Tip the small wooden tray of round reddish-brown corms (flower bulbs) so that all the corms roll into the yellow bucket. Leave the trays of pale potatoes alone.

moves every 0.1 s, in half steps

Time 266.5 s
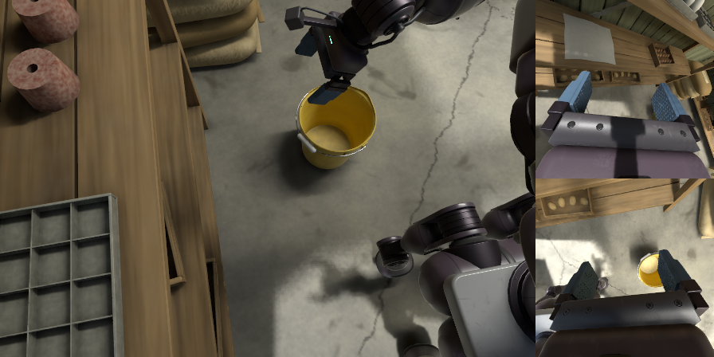C571 R519640347453588494479496598094e617607390 L539628130414542529513464592094e664622106

hold
R496508498
R490522498500500500495
R482538497
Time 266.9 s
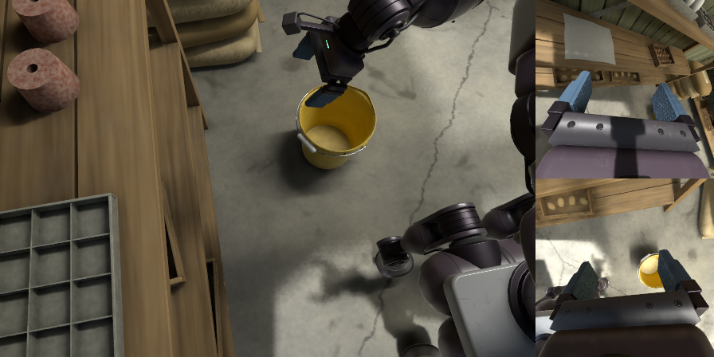C571 R517643347453588494479496598091e616608390 L539628130414542529513463592094e664622106

R478550495500498500490
R471564493
R464576492499498498494
R461586491499498498500
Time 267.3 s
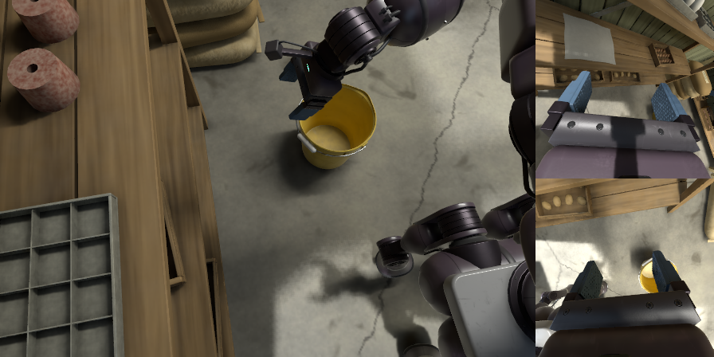C571 R510658346454588493478496597078e609612391 L539628130414542529513464592094e664622106

R460590490499498498495e447528503
R459586483e439532500
R457578474500498500495e438536498
R453564464
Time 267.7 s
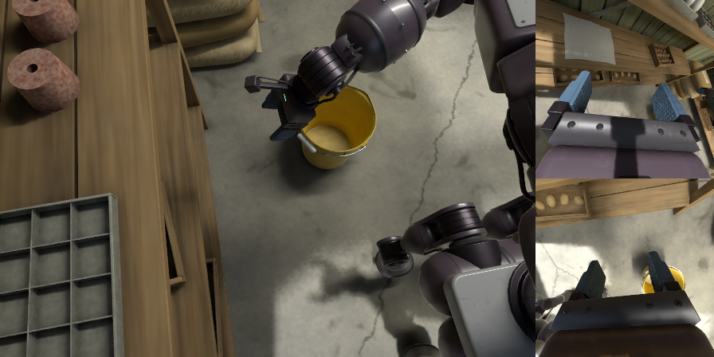C571 R501676341454588492477497597068e596619391 L539628130414542529513464592094e664622106

R451550452498498501495
R450536438497496500500
R450524427499496498495
R447514419
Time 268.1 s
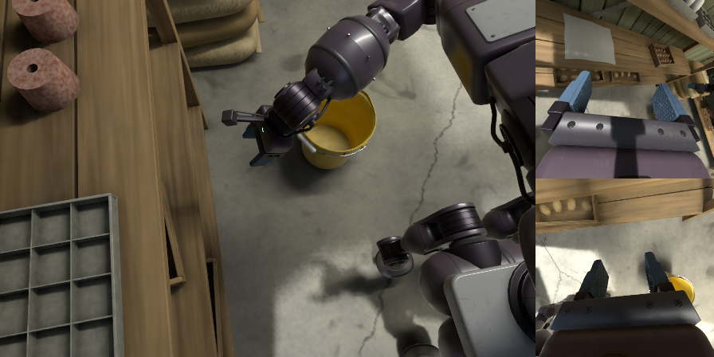C571 R490684327455589490475497597058e578628388 L539628130414542529513464592094e664622106

R447508414499498498495
R447506411
R447506411499498498496
R446506409
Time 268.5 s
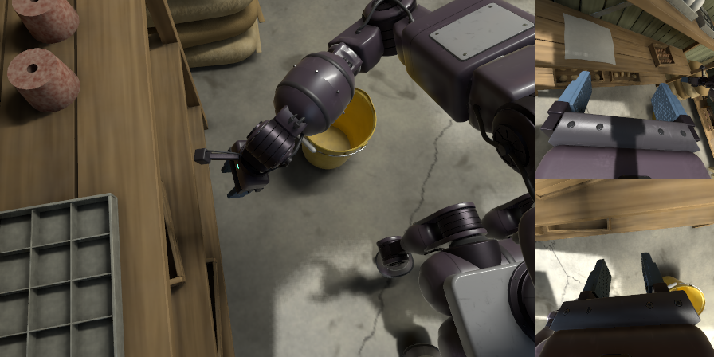C571 R479685308456589490473498596049e559640379 L539628130414542528513464592094e664622106

R445506411498498501495
R446506409498498501500
R447506411499498498495
R447506411499498498500
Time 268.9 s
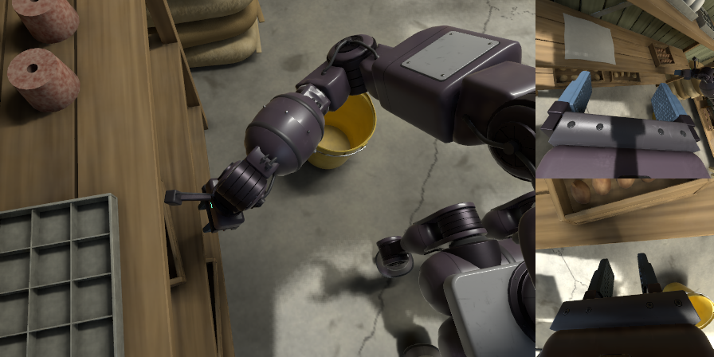C571 R468687291456589489472498596039e543652363 L539628130414542528513464592094e664622106

R447506411497498500495
R449506412497498500500
R448506415500498500500
R455504426500498500500
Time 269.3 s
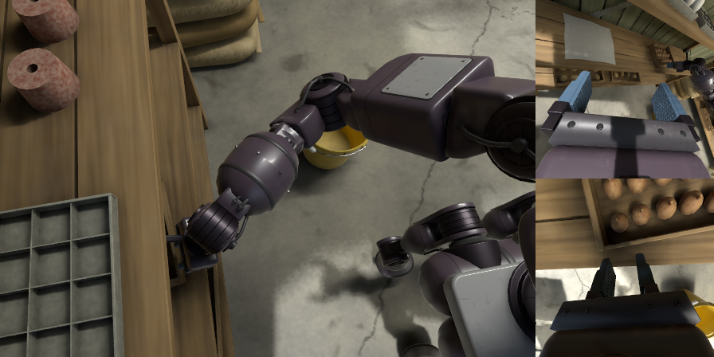C571 R457688272457589487471499596034e530658345 L539628130414542528513464592094e664622106

R462504437498498501496
R471504451498498501500
R477504461
R485500476
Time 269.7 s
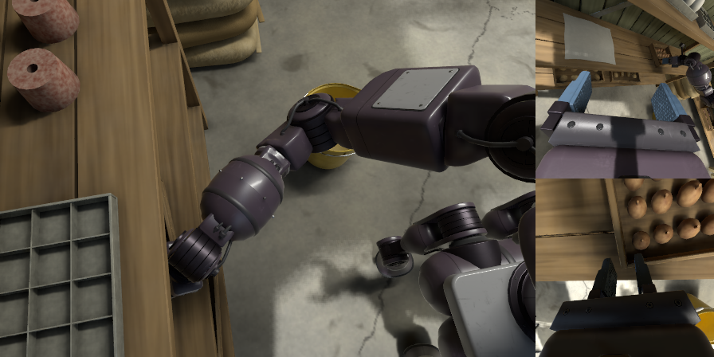C571 R450689261456589486470500595030e523659334 L539628130414542529513464592094e664622106

hold
hold
hold
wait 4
R487506498
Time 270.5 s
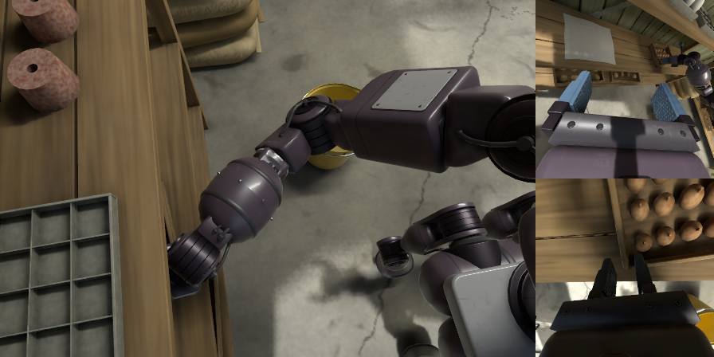C571 R449689260456589486470500595030e523659333 L539628130414542529513463592094e664622106

R475514492
R460520484
R451524479500498500500
R448528479
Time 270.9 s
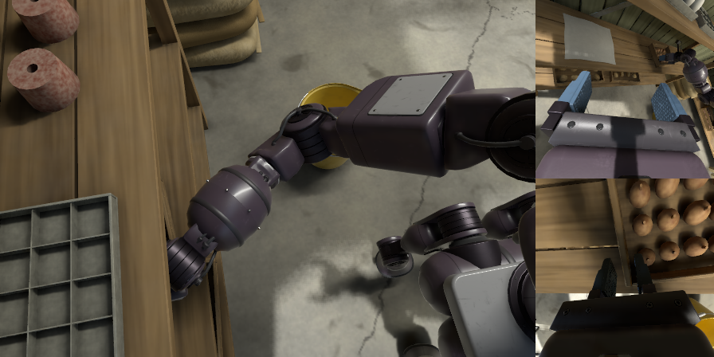C571 R441693257457589486469500595030e519659327 L539628130414542529513464592094e664622106

R449534480
R456536482
R463538487500500500500
R472536492
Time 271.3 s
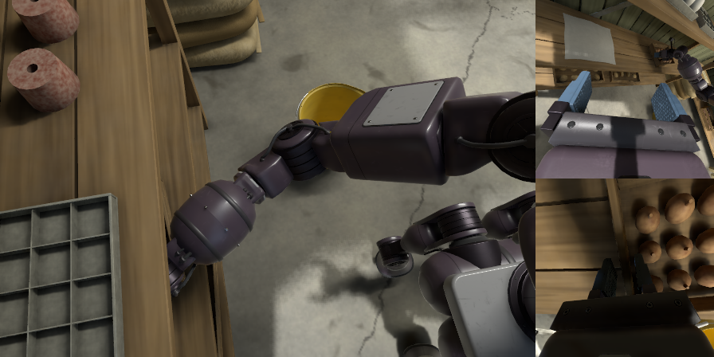C571 R432701253457589486469500595030e515658318 L539628130414542529513464592094e664622106

R481532493
R489528496
R493522498
R496522498
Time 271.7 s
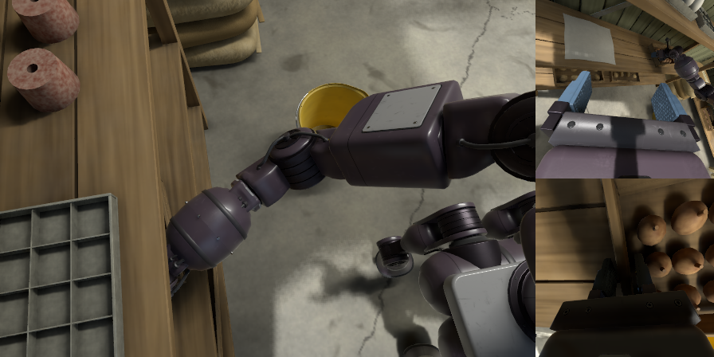C571 R428705252457589486469500595030e514658314 L539628130414542529513464592094e664622106

R497524500499500498470
R497526500
hold
R500526497499498498500
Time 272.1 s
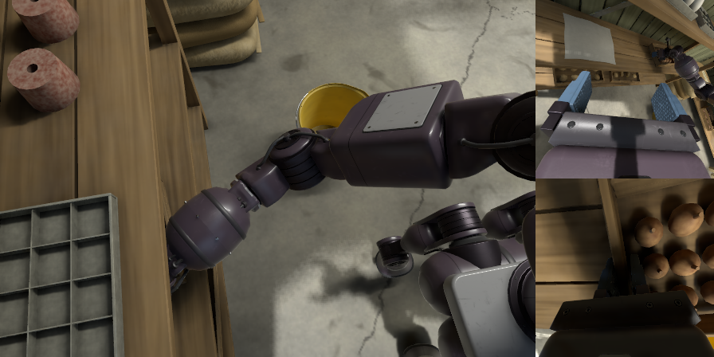C571 R428705252457589486469499595013e514658314 L539628131414542529513464592094e664622106

hold
hold
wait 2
R502520499
R504512499
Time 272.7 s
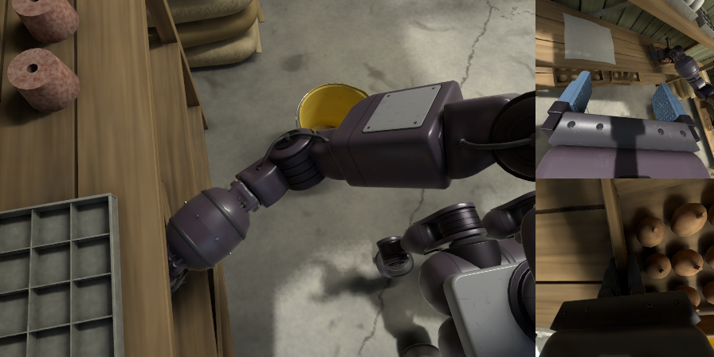C571 R428705252457589486469500595012e514658314 L539628130414542529513463592094e664622106

R515502503499498498500
R532490507496498498500
R550476512490502495500
R561460516485504495500
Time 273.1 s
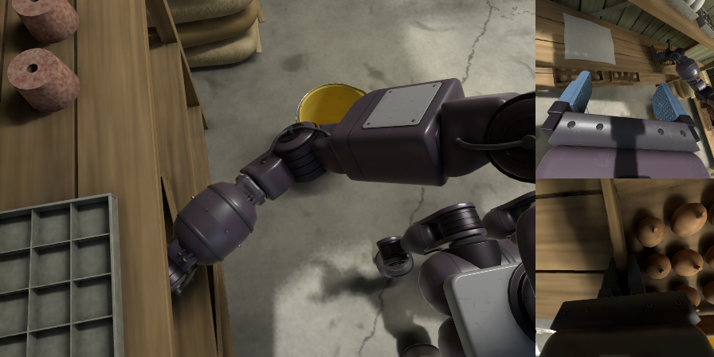C571 R434704253458589483468503595012e517660320 L539628130414542529513463592094e664623106

R572456520482502494500
R577454526482500494500
R576448527481500493500
R572446528478502493500
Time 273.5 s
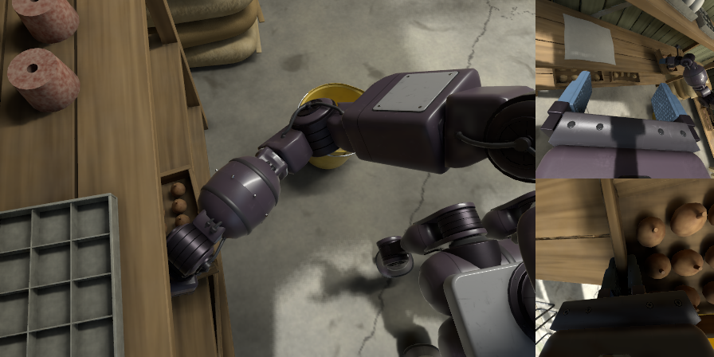C571 R448695258461588472468516594012e526662335 L539628130414542529513464592094e664622106

R566444531478502493500
R560440536477502491500e548498556
R552436540474502491500e548496553
R545438540474502491500e544490554
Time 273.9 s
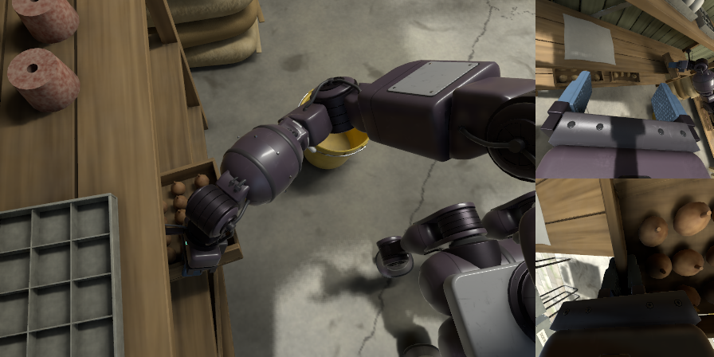C571 R461683264467583456470535589012e537661348 L539628130414542529513464592094e664622106

R534440542474502491500
R523438546472502489500
R513438546472502489500
R505442549474502491500
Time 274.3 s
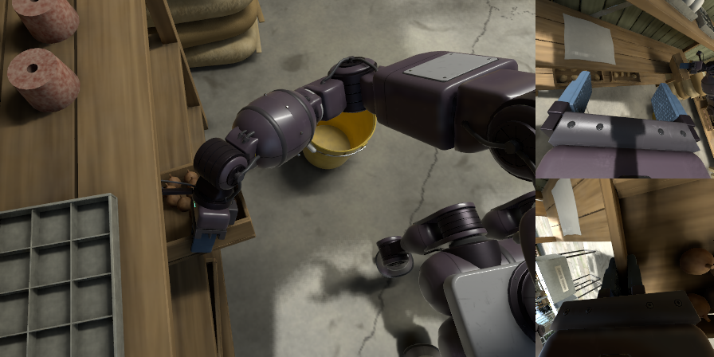C571 R468668275474572435474559576012e545659357 L539628130414542529513464592094e664622106

R499446545477502491500
R500448543481502493500
R502456533488500495500
R502464524493500498500
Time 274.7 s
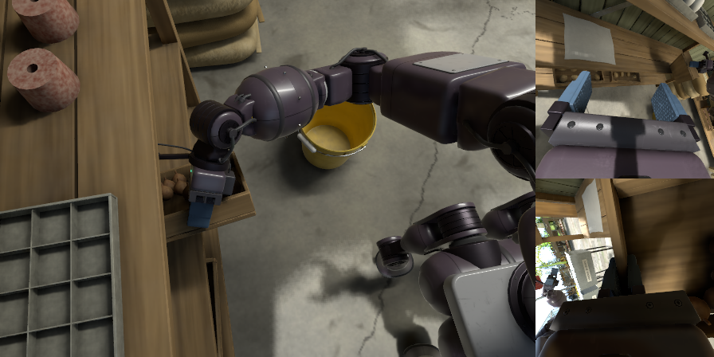C571 R468659283478561424479573565012e549658361 L539628130414542529513464592094e664622106

R502478514
hold
R501494502
R501496502508500503500
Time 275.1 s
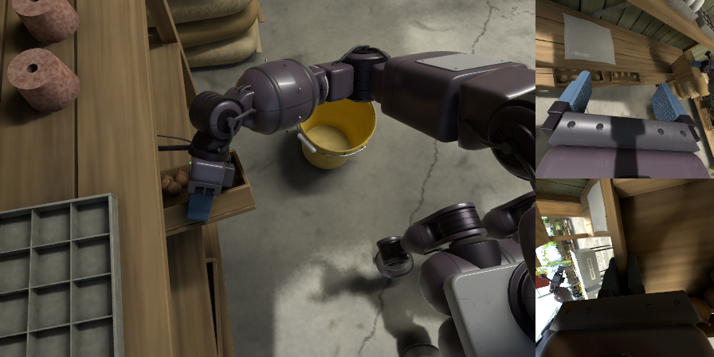C571 R468656285478558421480576562012e549657362 L539628130414542529513464592094e664622106

hold
R501496502508500503500
hold
R503494503
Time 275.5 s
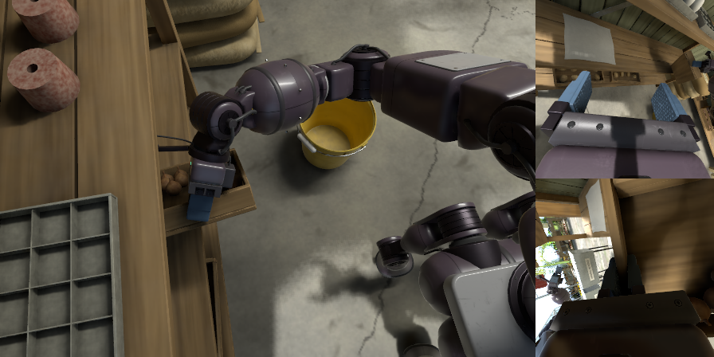C571 R468656285478559422479575563012e549657362 L539628130414542529513464592094e664622106

R510494515507504502500
R521492527508510503500
R534492540507516502500
R542492549505520503500
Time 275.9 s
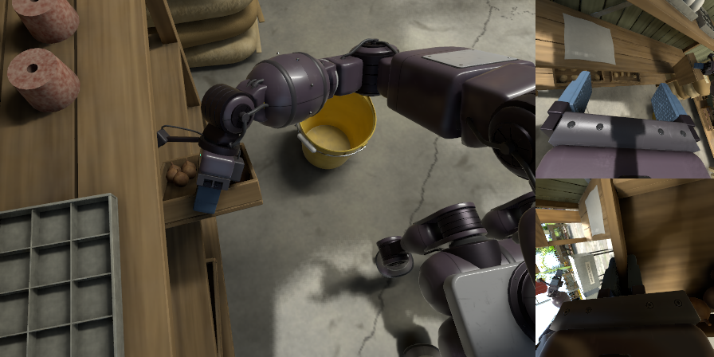C571 R472655290472560425484574565012e556656366 L539628130414542529513464592094e664622106

R548496562505524503500e584506528
R552500574505528503500e597506525
R552510579506532500500e606502522
R549518582506534500500e608502516
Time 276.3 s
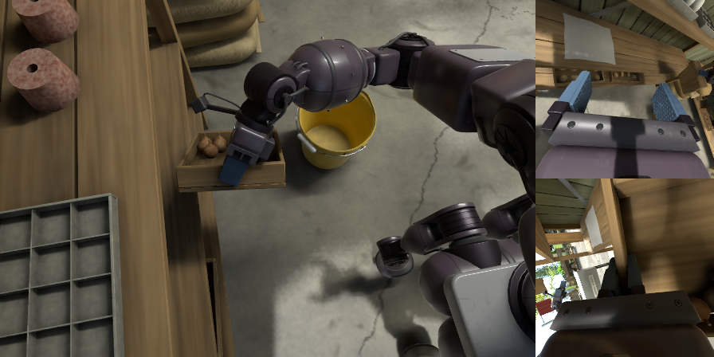C571 R481656302459559431495574567012e576658370 L539628130414542529513463592094e664622106

R542528583506534500500e605506503
R535538584506536500500e600508494
R527546584506536500500e593510486
R526554586504538499500e584510478
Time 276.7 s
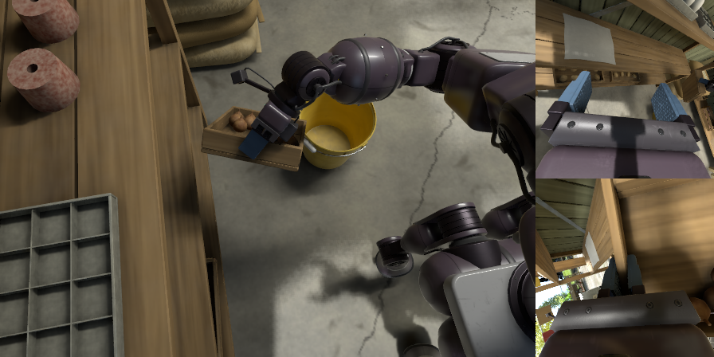C571 R489663320441559444512574566012e598661368 L539628131414542529513464592094e664622106

R523556585504538499500e574510473
R525556584506538498500e565512468
R525554584506538498500e555512466
R526554583505538496500
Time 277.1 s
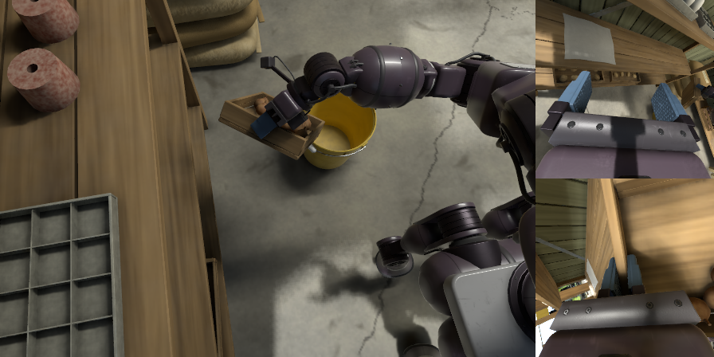C571 R494677340426558465532575558012e614664360 L539628131414542529513464592094e664622106

R526552583503538497500
R527552584505538496500
R526550586505538496500
R525550584505538496500
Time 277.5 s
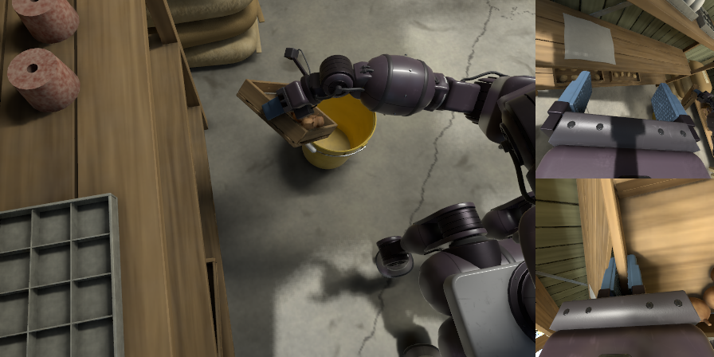C571 R499689358419558487547575546012e622669351 L539628131414542529513464592094e664622106

R526550583505538496500
R528550582503538495500
R529550583502538496500
R528550582502538496500
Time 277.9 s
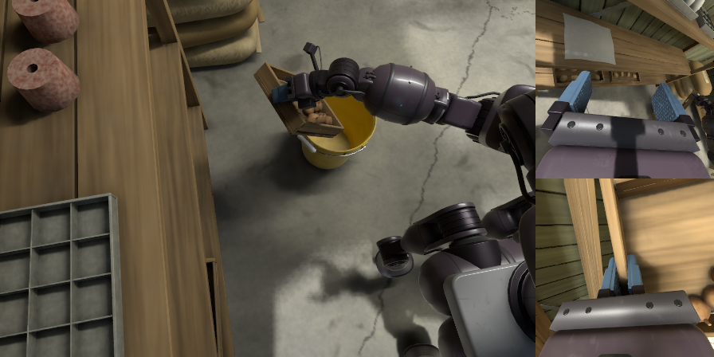C571 R504701376418557510557576531012e623674341 L539628131414542529513464592094e664622106

R528550582503538495500e478524471
R526548580500538494500e471524475
R528548579500536494500e464526473
R526546573500534494500e457526474
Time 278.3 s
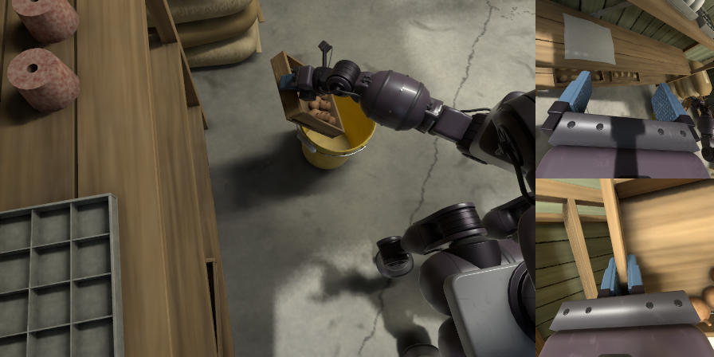C571 R509711392423557530562576516012e619679334 L539628131414542529513464592094e664622106

R522538563500530494500e458522478
R519530550500526494500e460518484
R515522539500520494500e464514489
R511516528500514494500e469512495
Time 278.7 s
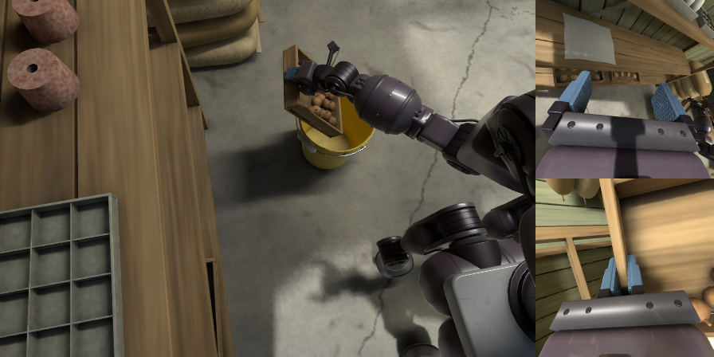C571 R514721406431556546564577502012e612682330 L539628131414542529513464592094e664622106

R505506515e479508500
hold
hold
R502492499498500491500
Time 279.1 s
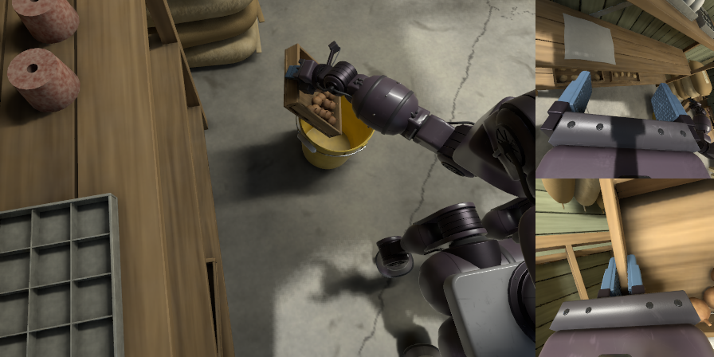C571 R515722408433556548564577500012e611683330 L539628131414542529513464592094e664622106

hold
R502494499499500490500
hold
R502494499499500493500
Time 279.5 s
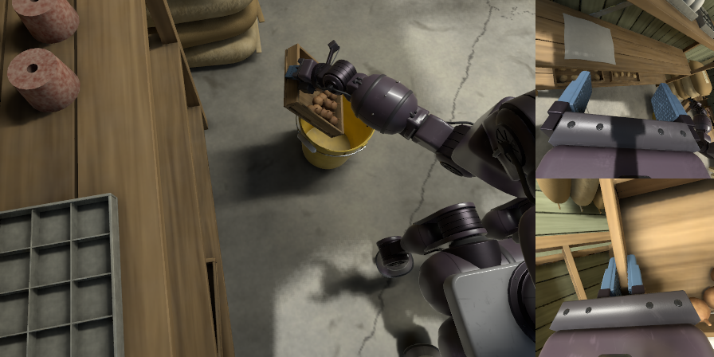C571 R515722408435559548566575499012e610683330 L539628131414542529513464592094e664622106

hold
R502494499499500493500
hold
hold
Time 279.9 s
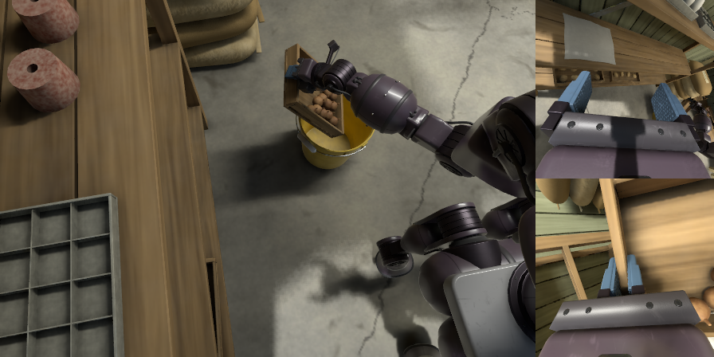C571 R515722408435559547567575498012e610683330 L539628131414542529513464592094e664622106

hold
hold
hold
R503494497
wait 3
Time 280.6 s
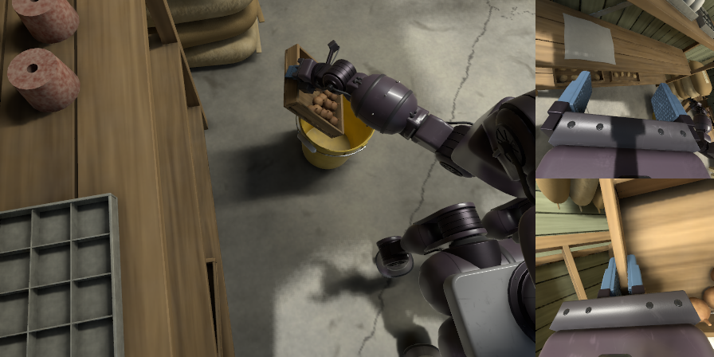C571 R515722408435559547567575498012e610683330 L539628131414542529513464592094e664622106

R508492501500500497500
R513488502500500503500
R518486503501500510500
R521484503502500514500
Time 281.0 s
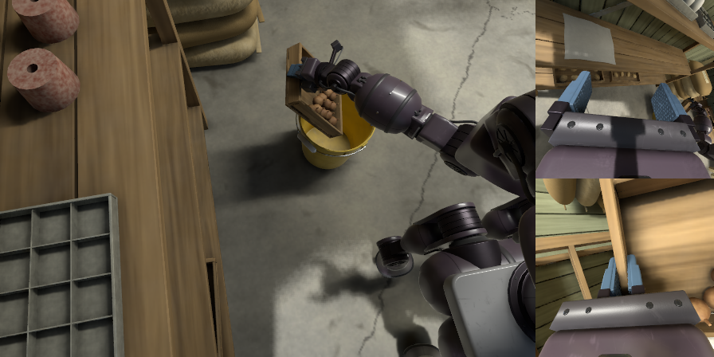C571 R516720409431555547561579498012e613682330 L539628131414542529513464592094e664622106

R529484504502500517500
R531480505501498520500
R531482502501498520500
R533482501501500520500
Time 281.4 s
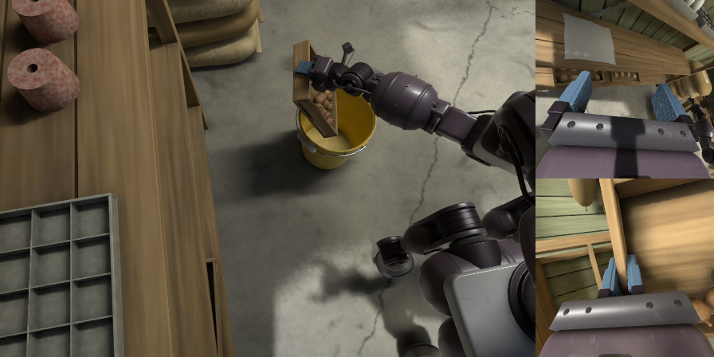C571 R522718410422540547545589499012e623677335 L539628131414542529513464592094e664622106

R534484500500500518500
R534486500502500517500
R535486501503500519500e539426580
R538488502503500519500e529434567
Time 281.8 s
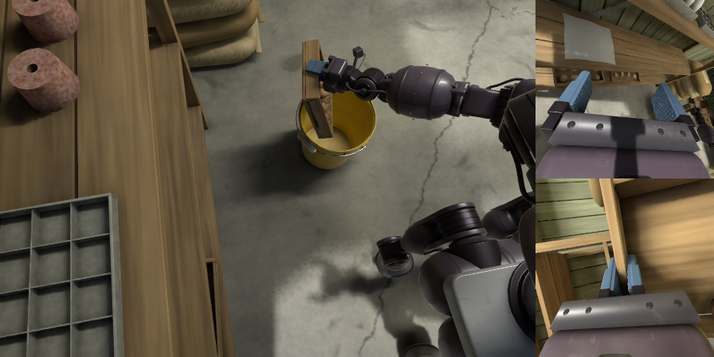C571 R529716409416525548528596499012e634663349 L539628131414542529513464592094e664622106

R542490503502500517500e518460537
R541492499500500518500e513480515
R543492498500500518500e512484511
R544492499501500520500e509488508
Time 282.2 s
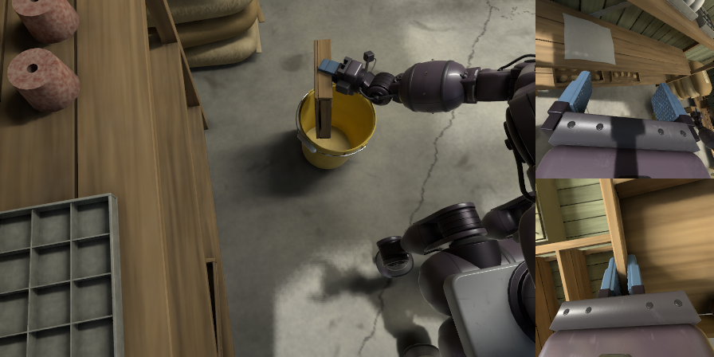C571 R536715409413513548515599499012e638655355 L539628131414542529513464592094e664622106

R546492498503500521500e507494505
R548494498501500523500e507498499
R551494498501500526500
R552496500501500526500
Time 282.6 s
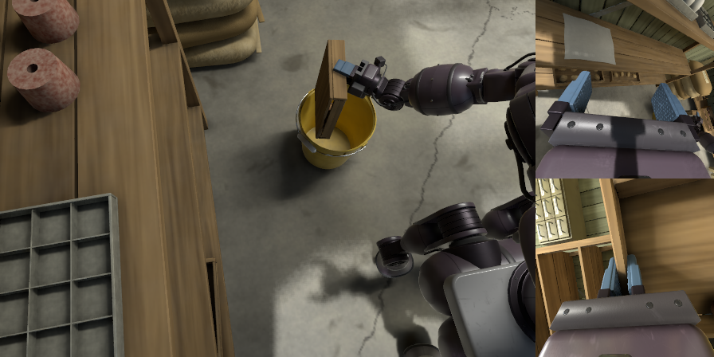C571 R548714409412495548495600500012e639654355 L539628131414542529513464592094e664622106

R554498499502500527500
R557500499502502527500
R560502496500500531500
R567506498502500533500
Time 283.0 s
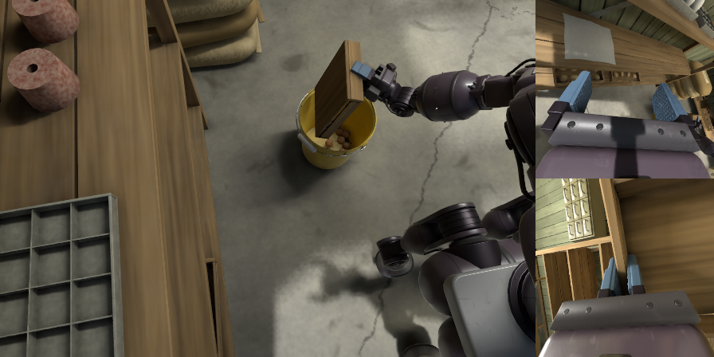C571 R560715409415477548474597501012e639656353 L539628130414542529513464592094e664622106

R568510497502500533500
R563510496500502531500e478540477
R550506500501502526500
R536504499501502520500
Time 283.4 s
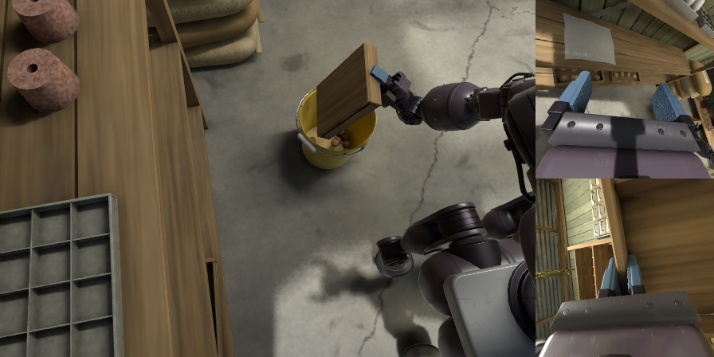C571 R573718408421461548456590501012e635663349 L539628130414542529513464592094e664622106

R518500500
R506496500501500507500
hold
hold
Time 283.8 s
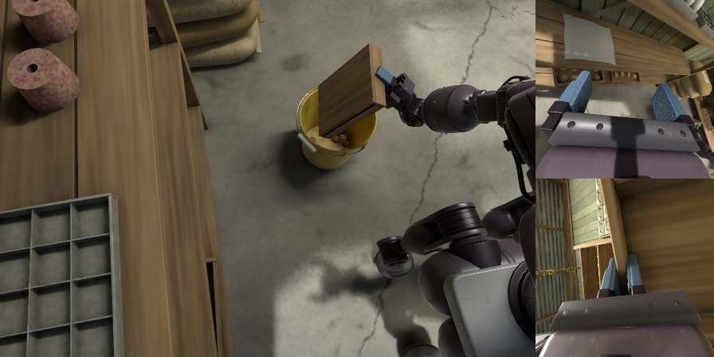C571 R576719408423458548453588501012e634664348 L539628131414542529513464592094e664622106

hold
hold
hold
R492488491501494502500
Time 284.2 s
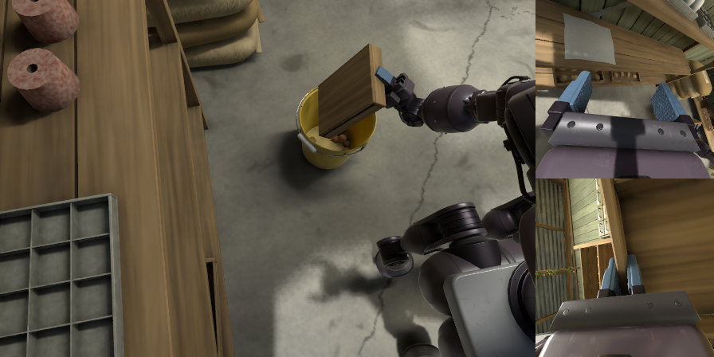C571 R576719408423458548453588502012e634664348 L539628131414542529513464592094e664622106

R483482480502488496500
R476476468503482492500
R469472461505478488500
R462466456505472485500
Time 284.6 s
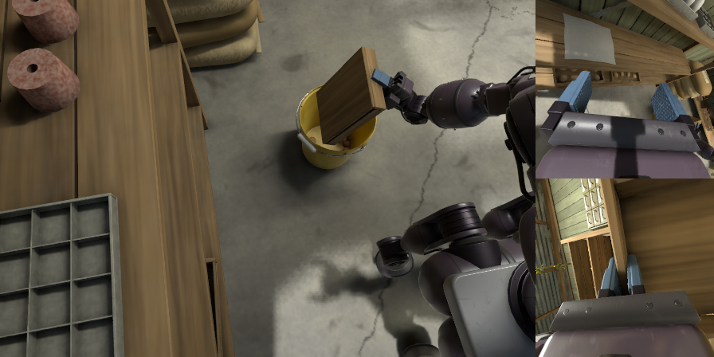C571 R571715402414465537461592498012e640657351 L539628131414542529513464592094e664622106

R460462450504470483500e526456528
R459462449506470482500
R459462446506470482500
R460466447508470482500
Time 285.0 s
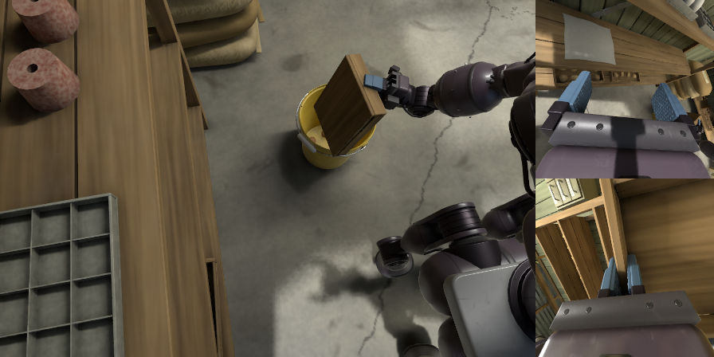C571 R563708391403480515478597494012e646645358 L539628131414542529513464592094e664622106

R458468444508470482500
R458472441510472481500e486446549 Le502500499
R455476438512472480500e477446554
R454482437513474478500
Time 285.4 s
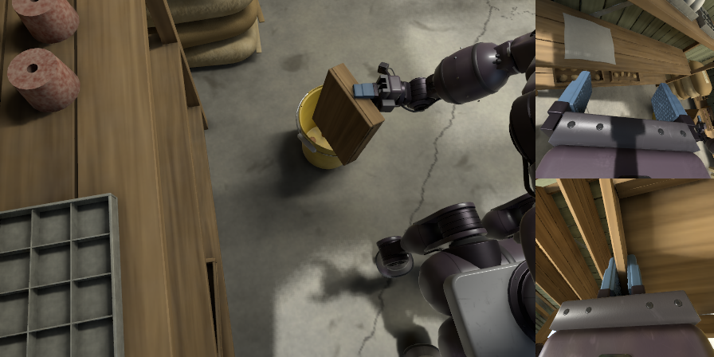C571 R553703378400496493496600498012e644632369 L539628130414542529513463592094e664622106

R451484434516476479500
R451486434517476480500e463462542
R451486434517476480500e455464543
R454488434519478479500e460472534
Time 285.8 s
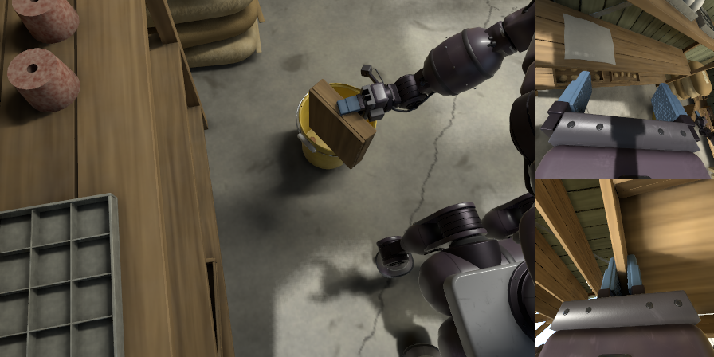C571 R543701364404516476513598512012e637623377 L539628131414542529513464592094e664622106

R454486434521478479500e471482522
R451484434523478480500e473490518
R451486434524478482500e474502512
R450486432524480482500e475512508
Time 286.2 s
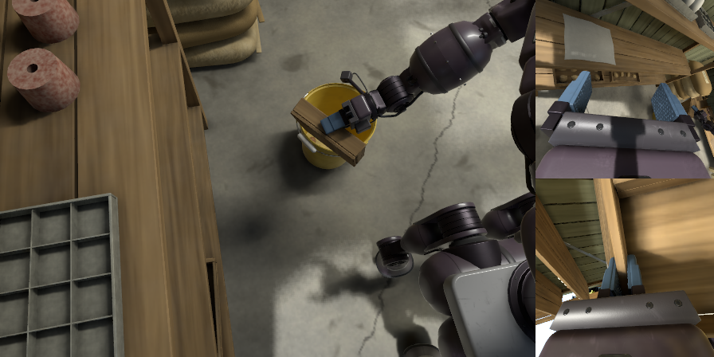C571 R533699350413536466525592531012e632621381 L539628131414542528513464592094e664622106

R451490434526480481500e473526502
R450482432525480484500
R453484435527480485500
R451486434528480487500
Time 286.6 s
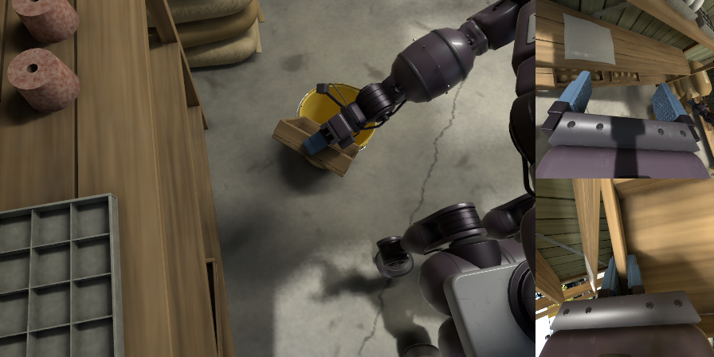C571 R524697337423552463531581550012e626628381 L539628131414542529513464592094e664622106

R448486434530480485500
R451484434531482487500
R451484434531480487500
R451484434532480488500e396542502
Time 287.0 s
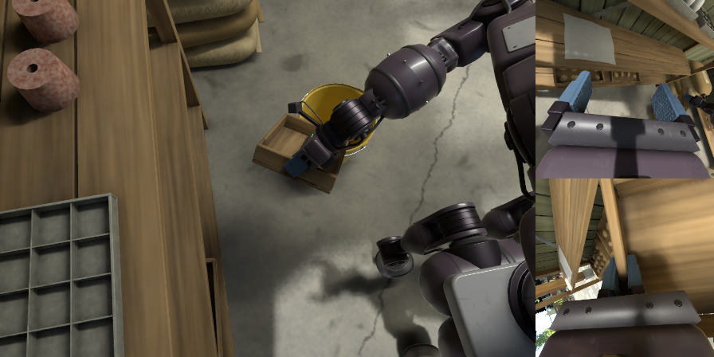C571 R511695321437569466530563572012e612640380 L539628130414542529513464592094e664622106

R448482436535482489500e382536501
R448482436535482489500e373534493
R447482435536482490500e364530485
R448482434538482492500e353516481
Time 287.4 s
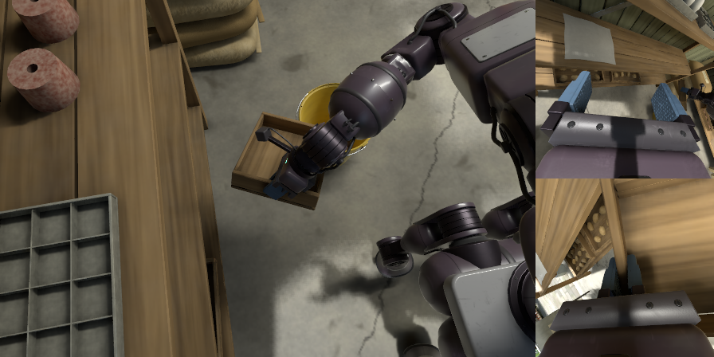C571 R501692308446580474525544586012e585648379 L539628130414542528513464592094e664622106

R447482435536482493500e352508471
R444486437536480493500e363514457
R438494440534478494500e377522442
R430502439529478497500e390522436
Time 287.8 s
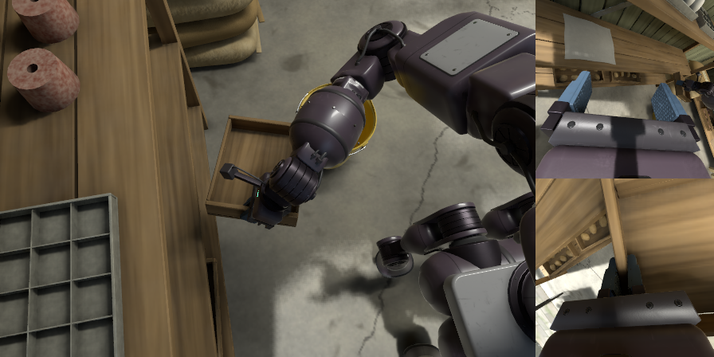C571 R487691293453588489511519598012e557652370 L539628130414542528513464592094e664622106

R424510439526478499500e400520433
R419516443523476499500
R417518442520478499500
R414514442517480501500
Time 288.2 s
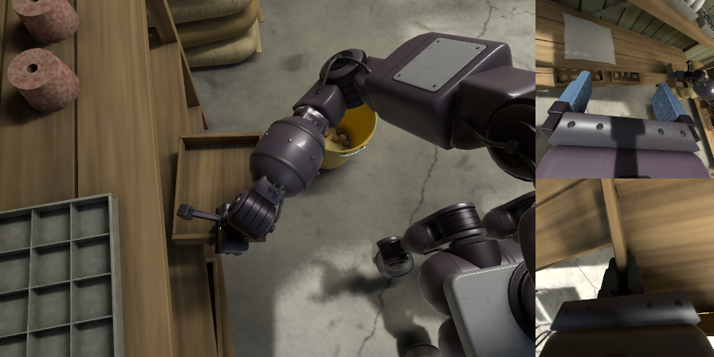C571 R470695280456589491493506600012e539656356 L539628130414542528513464592094e664622106

R415510441513482502500
R417506440510484502500
R415504438507486502500
R415500438507486502500
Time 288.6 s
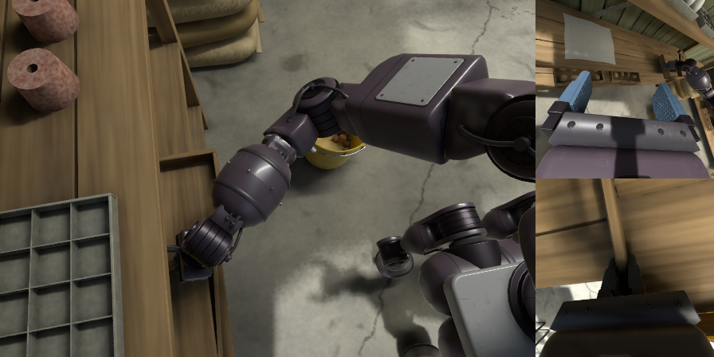C571 R451698266457589488480503598013e525657340 L539628130414542528513464592094e664622106

R418502441507486502500
R425504449505488503500
R434510457505492503500
R449514468505496503500
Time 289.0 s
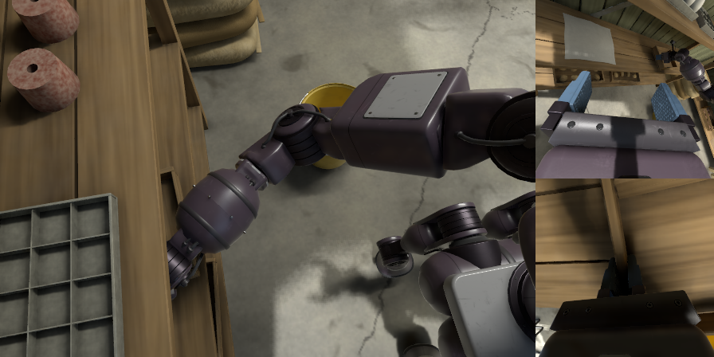C571 R436700256458589484470503595013e515655324 L539628130414542529513464592094e664622106

R463514479507498502500
R475514490
R485510495
hold
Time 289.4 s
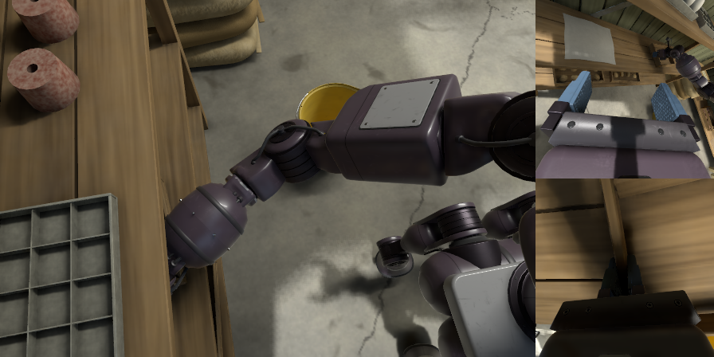C571 R429704252458590485469501595012e512654316 L539628130414542529513464592094e664622106

hold
R500498500
hold
R500502500500498503522
hold
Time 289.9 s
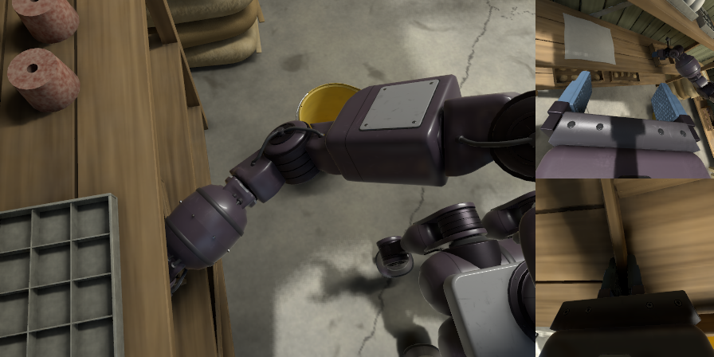C571 R428705252457589486470500595012e512654316 L539628130414542529513463592094e664622106

hold
R500502500500498500500
hold
hold
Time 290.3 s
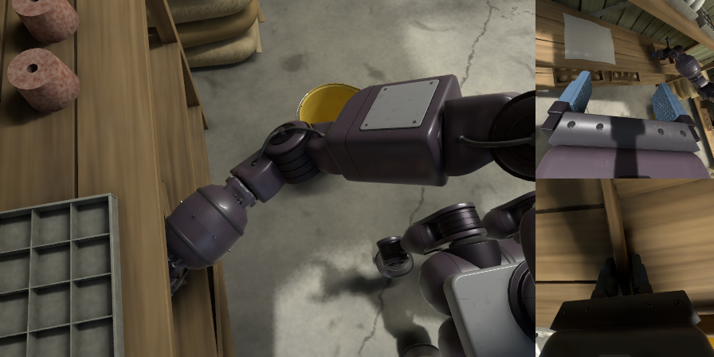C571 R428705252457589486469500595031e512655316 L539628130414542529513463592094e664622106

R500498500
hold
R500496500
R508490503
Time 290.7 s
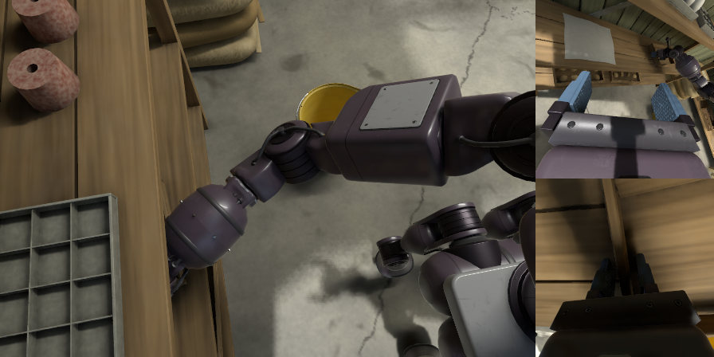C571 R429705252457589486469500595034e512654316 L539628130414542529513463592094e664622106

R518478506
R530466511
R540458513500500500508
R552458518
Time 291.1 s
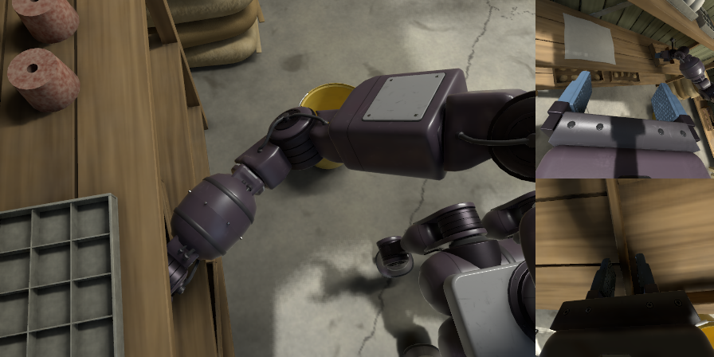C571 R435699254457589486469500595034e514654323 L539628130414542529513463592094e664622106

R562460520500500500522
R573470524
R580480526500500500528
R587486528
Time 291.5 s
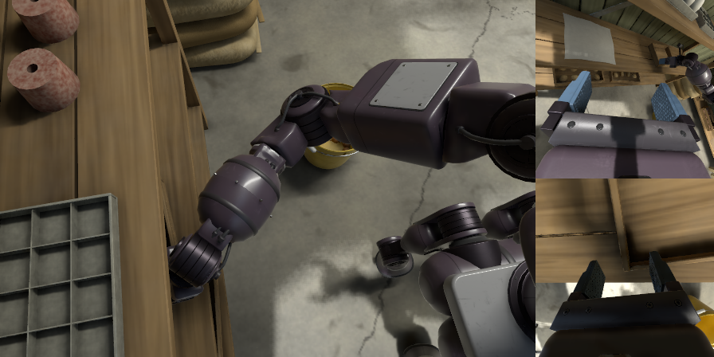C571 R452691260457589486469500595073e520655336 L539628130414542529513463592094e664622106

R588490530500500500517
R584492528
R575492526500500497508
R558494519
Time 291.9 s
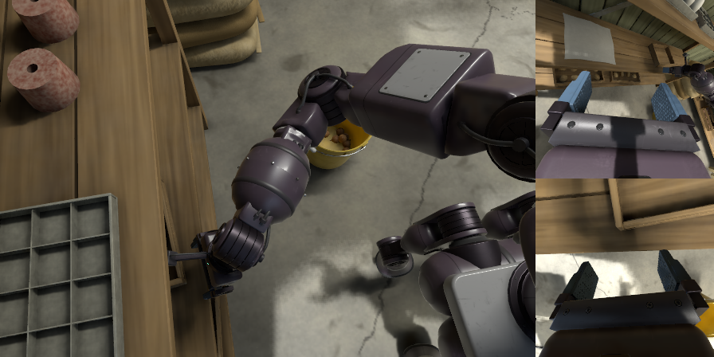C571 R468689265457589486469500595094e529655347 L539628130414542529513463592094e664622106

R543496513
R522500507
hold
R500500500
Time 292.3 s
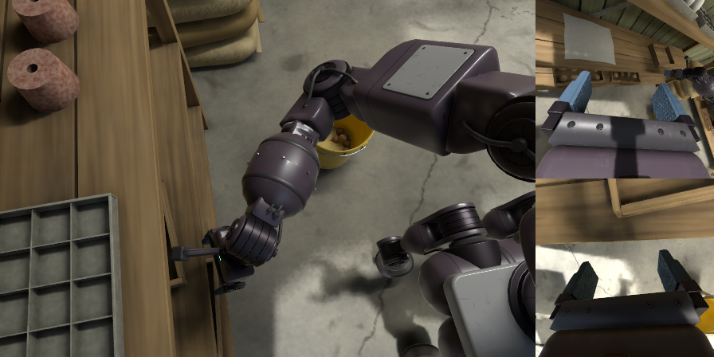C571 R474689267457589486469500595094e532655350 L539628130414542529513463592094e664622106

hold
hold
hold
hold
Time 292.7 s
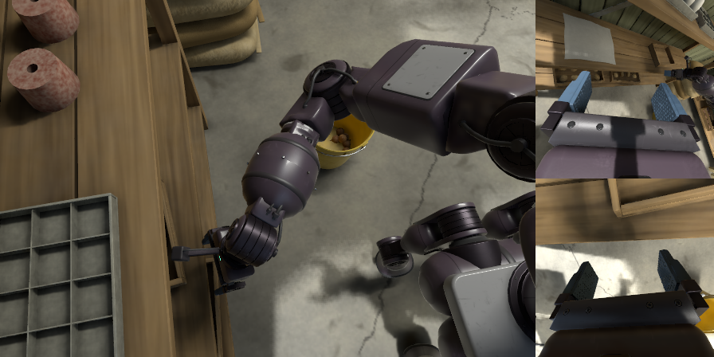C571 R474689267457589486469500595094e532655350 L539628130414542529513463592094e664622106

hold
hold
hold
hold
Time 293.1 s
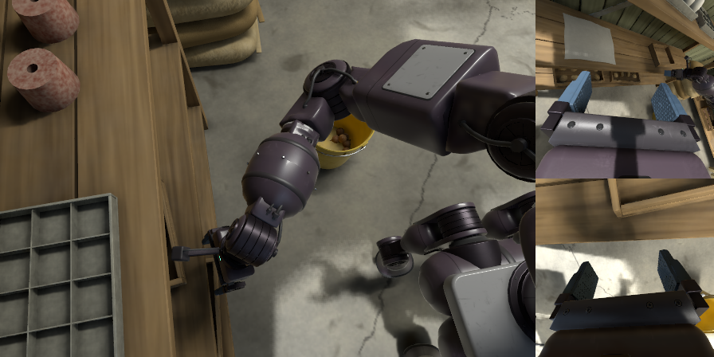C571 R474689267457589486469500595094e532655350 L539628130414542529513463592094e664622106

done
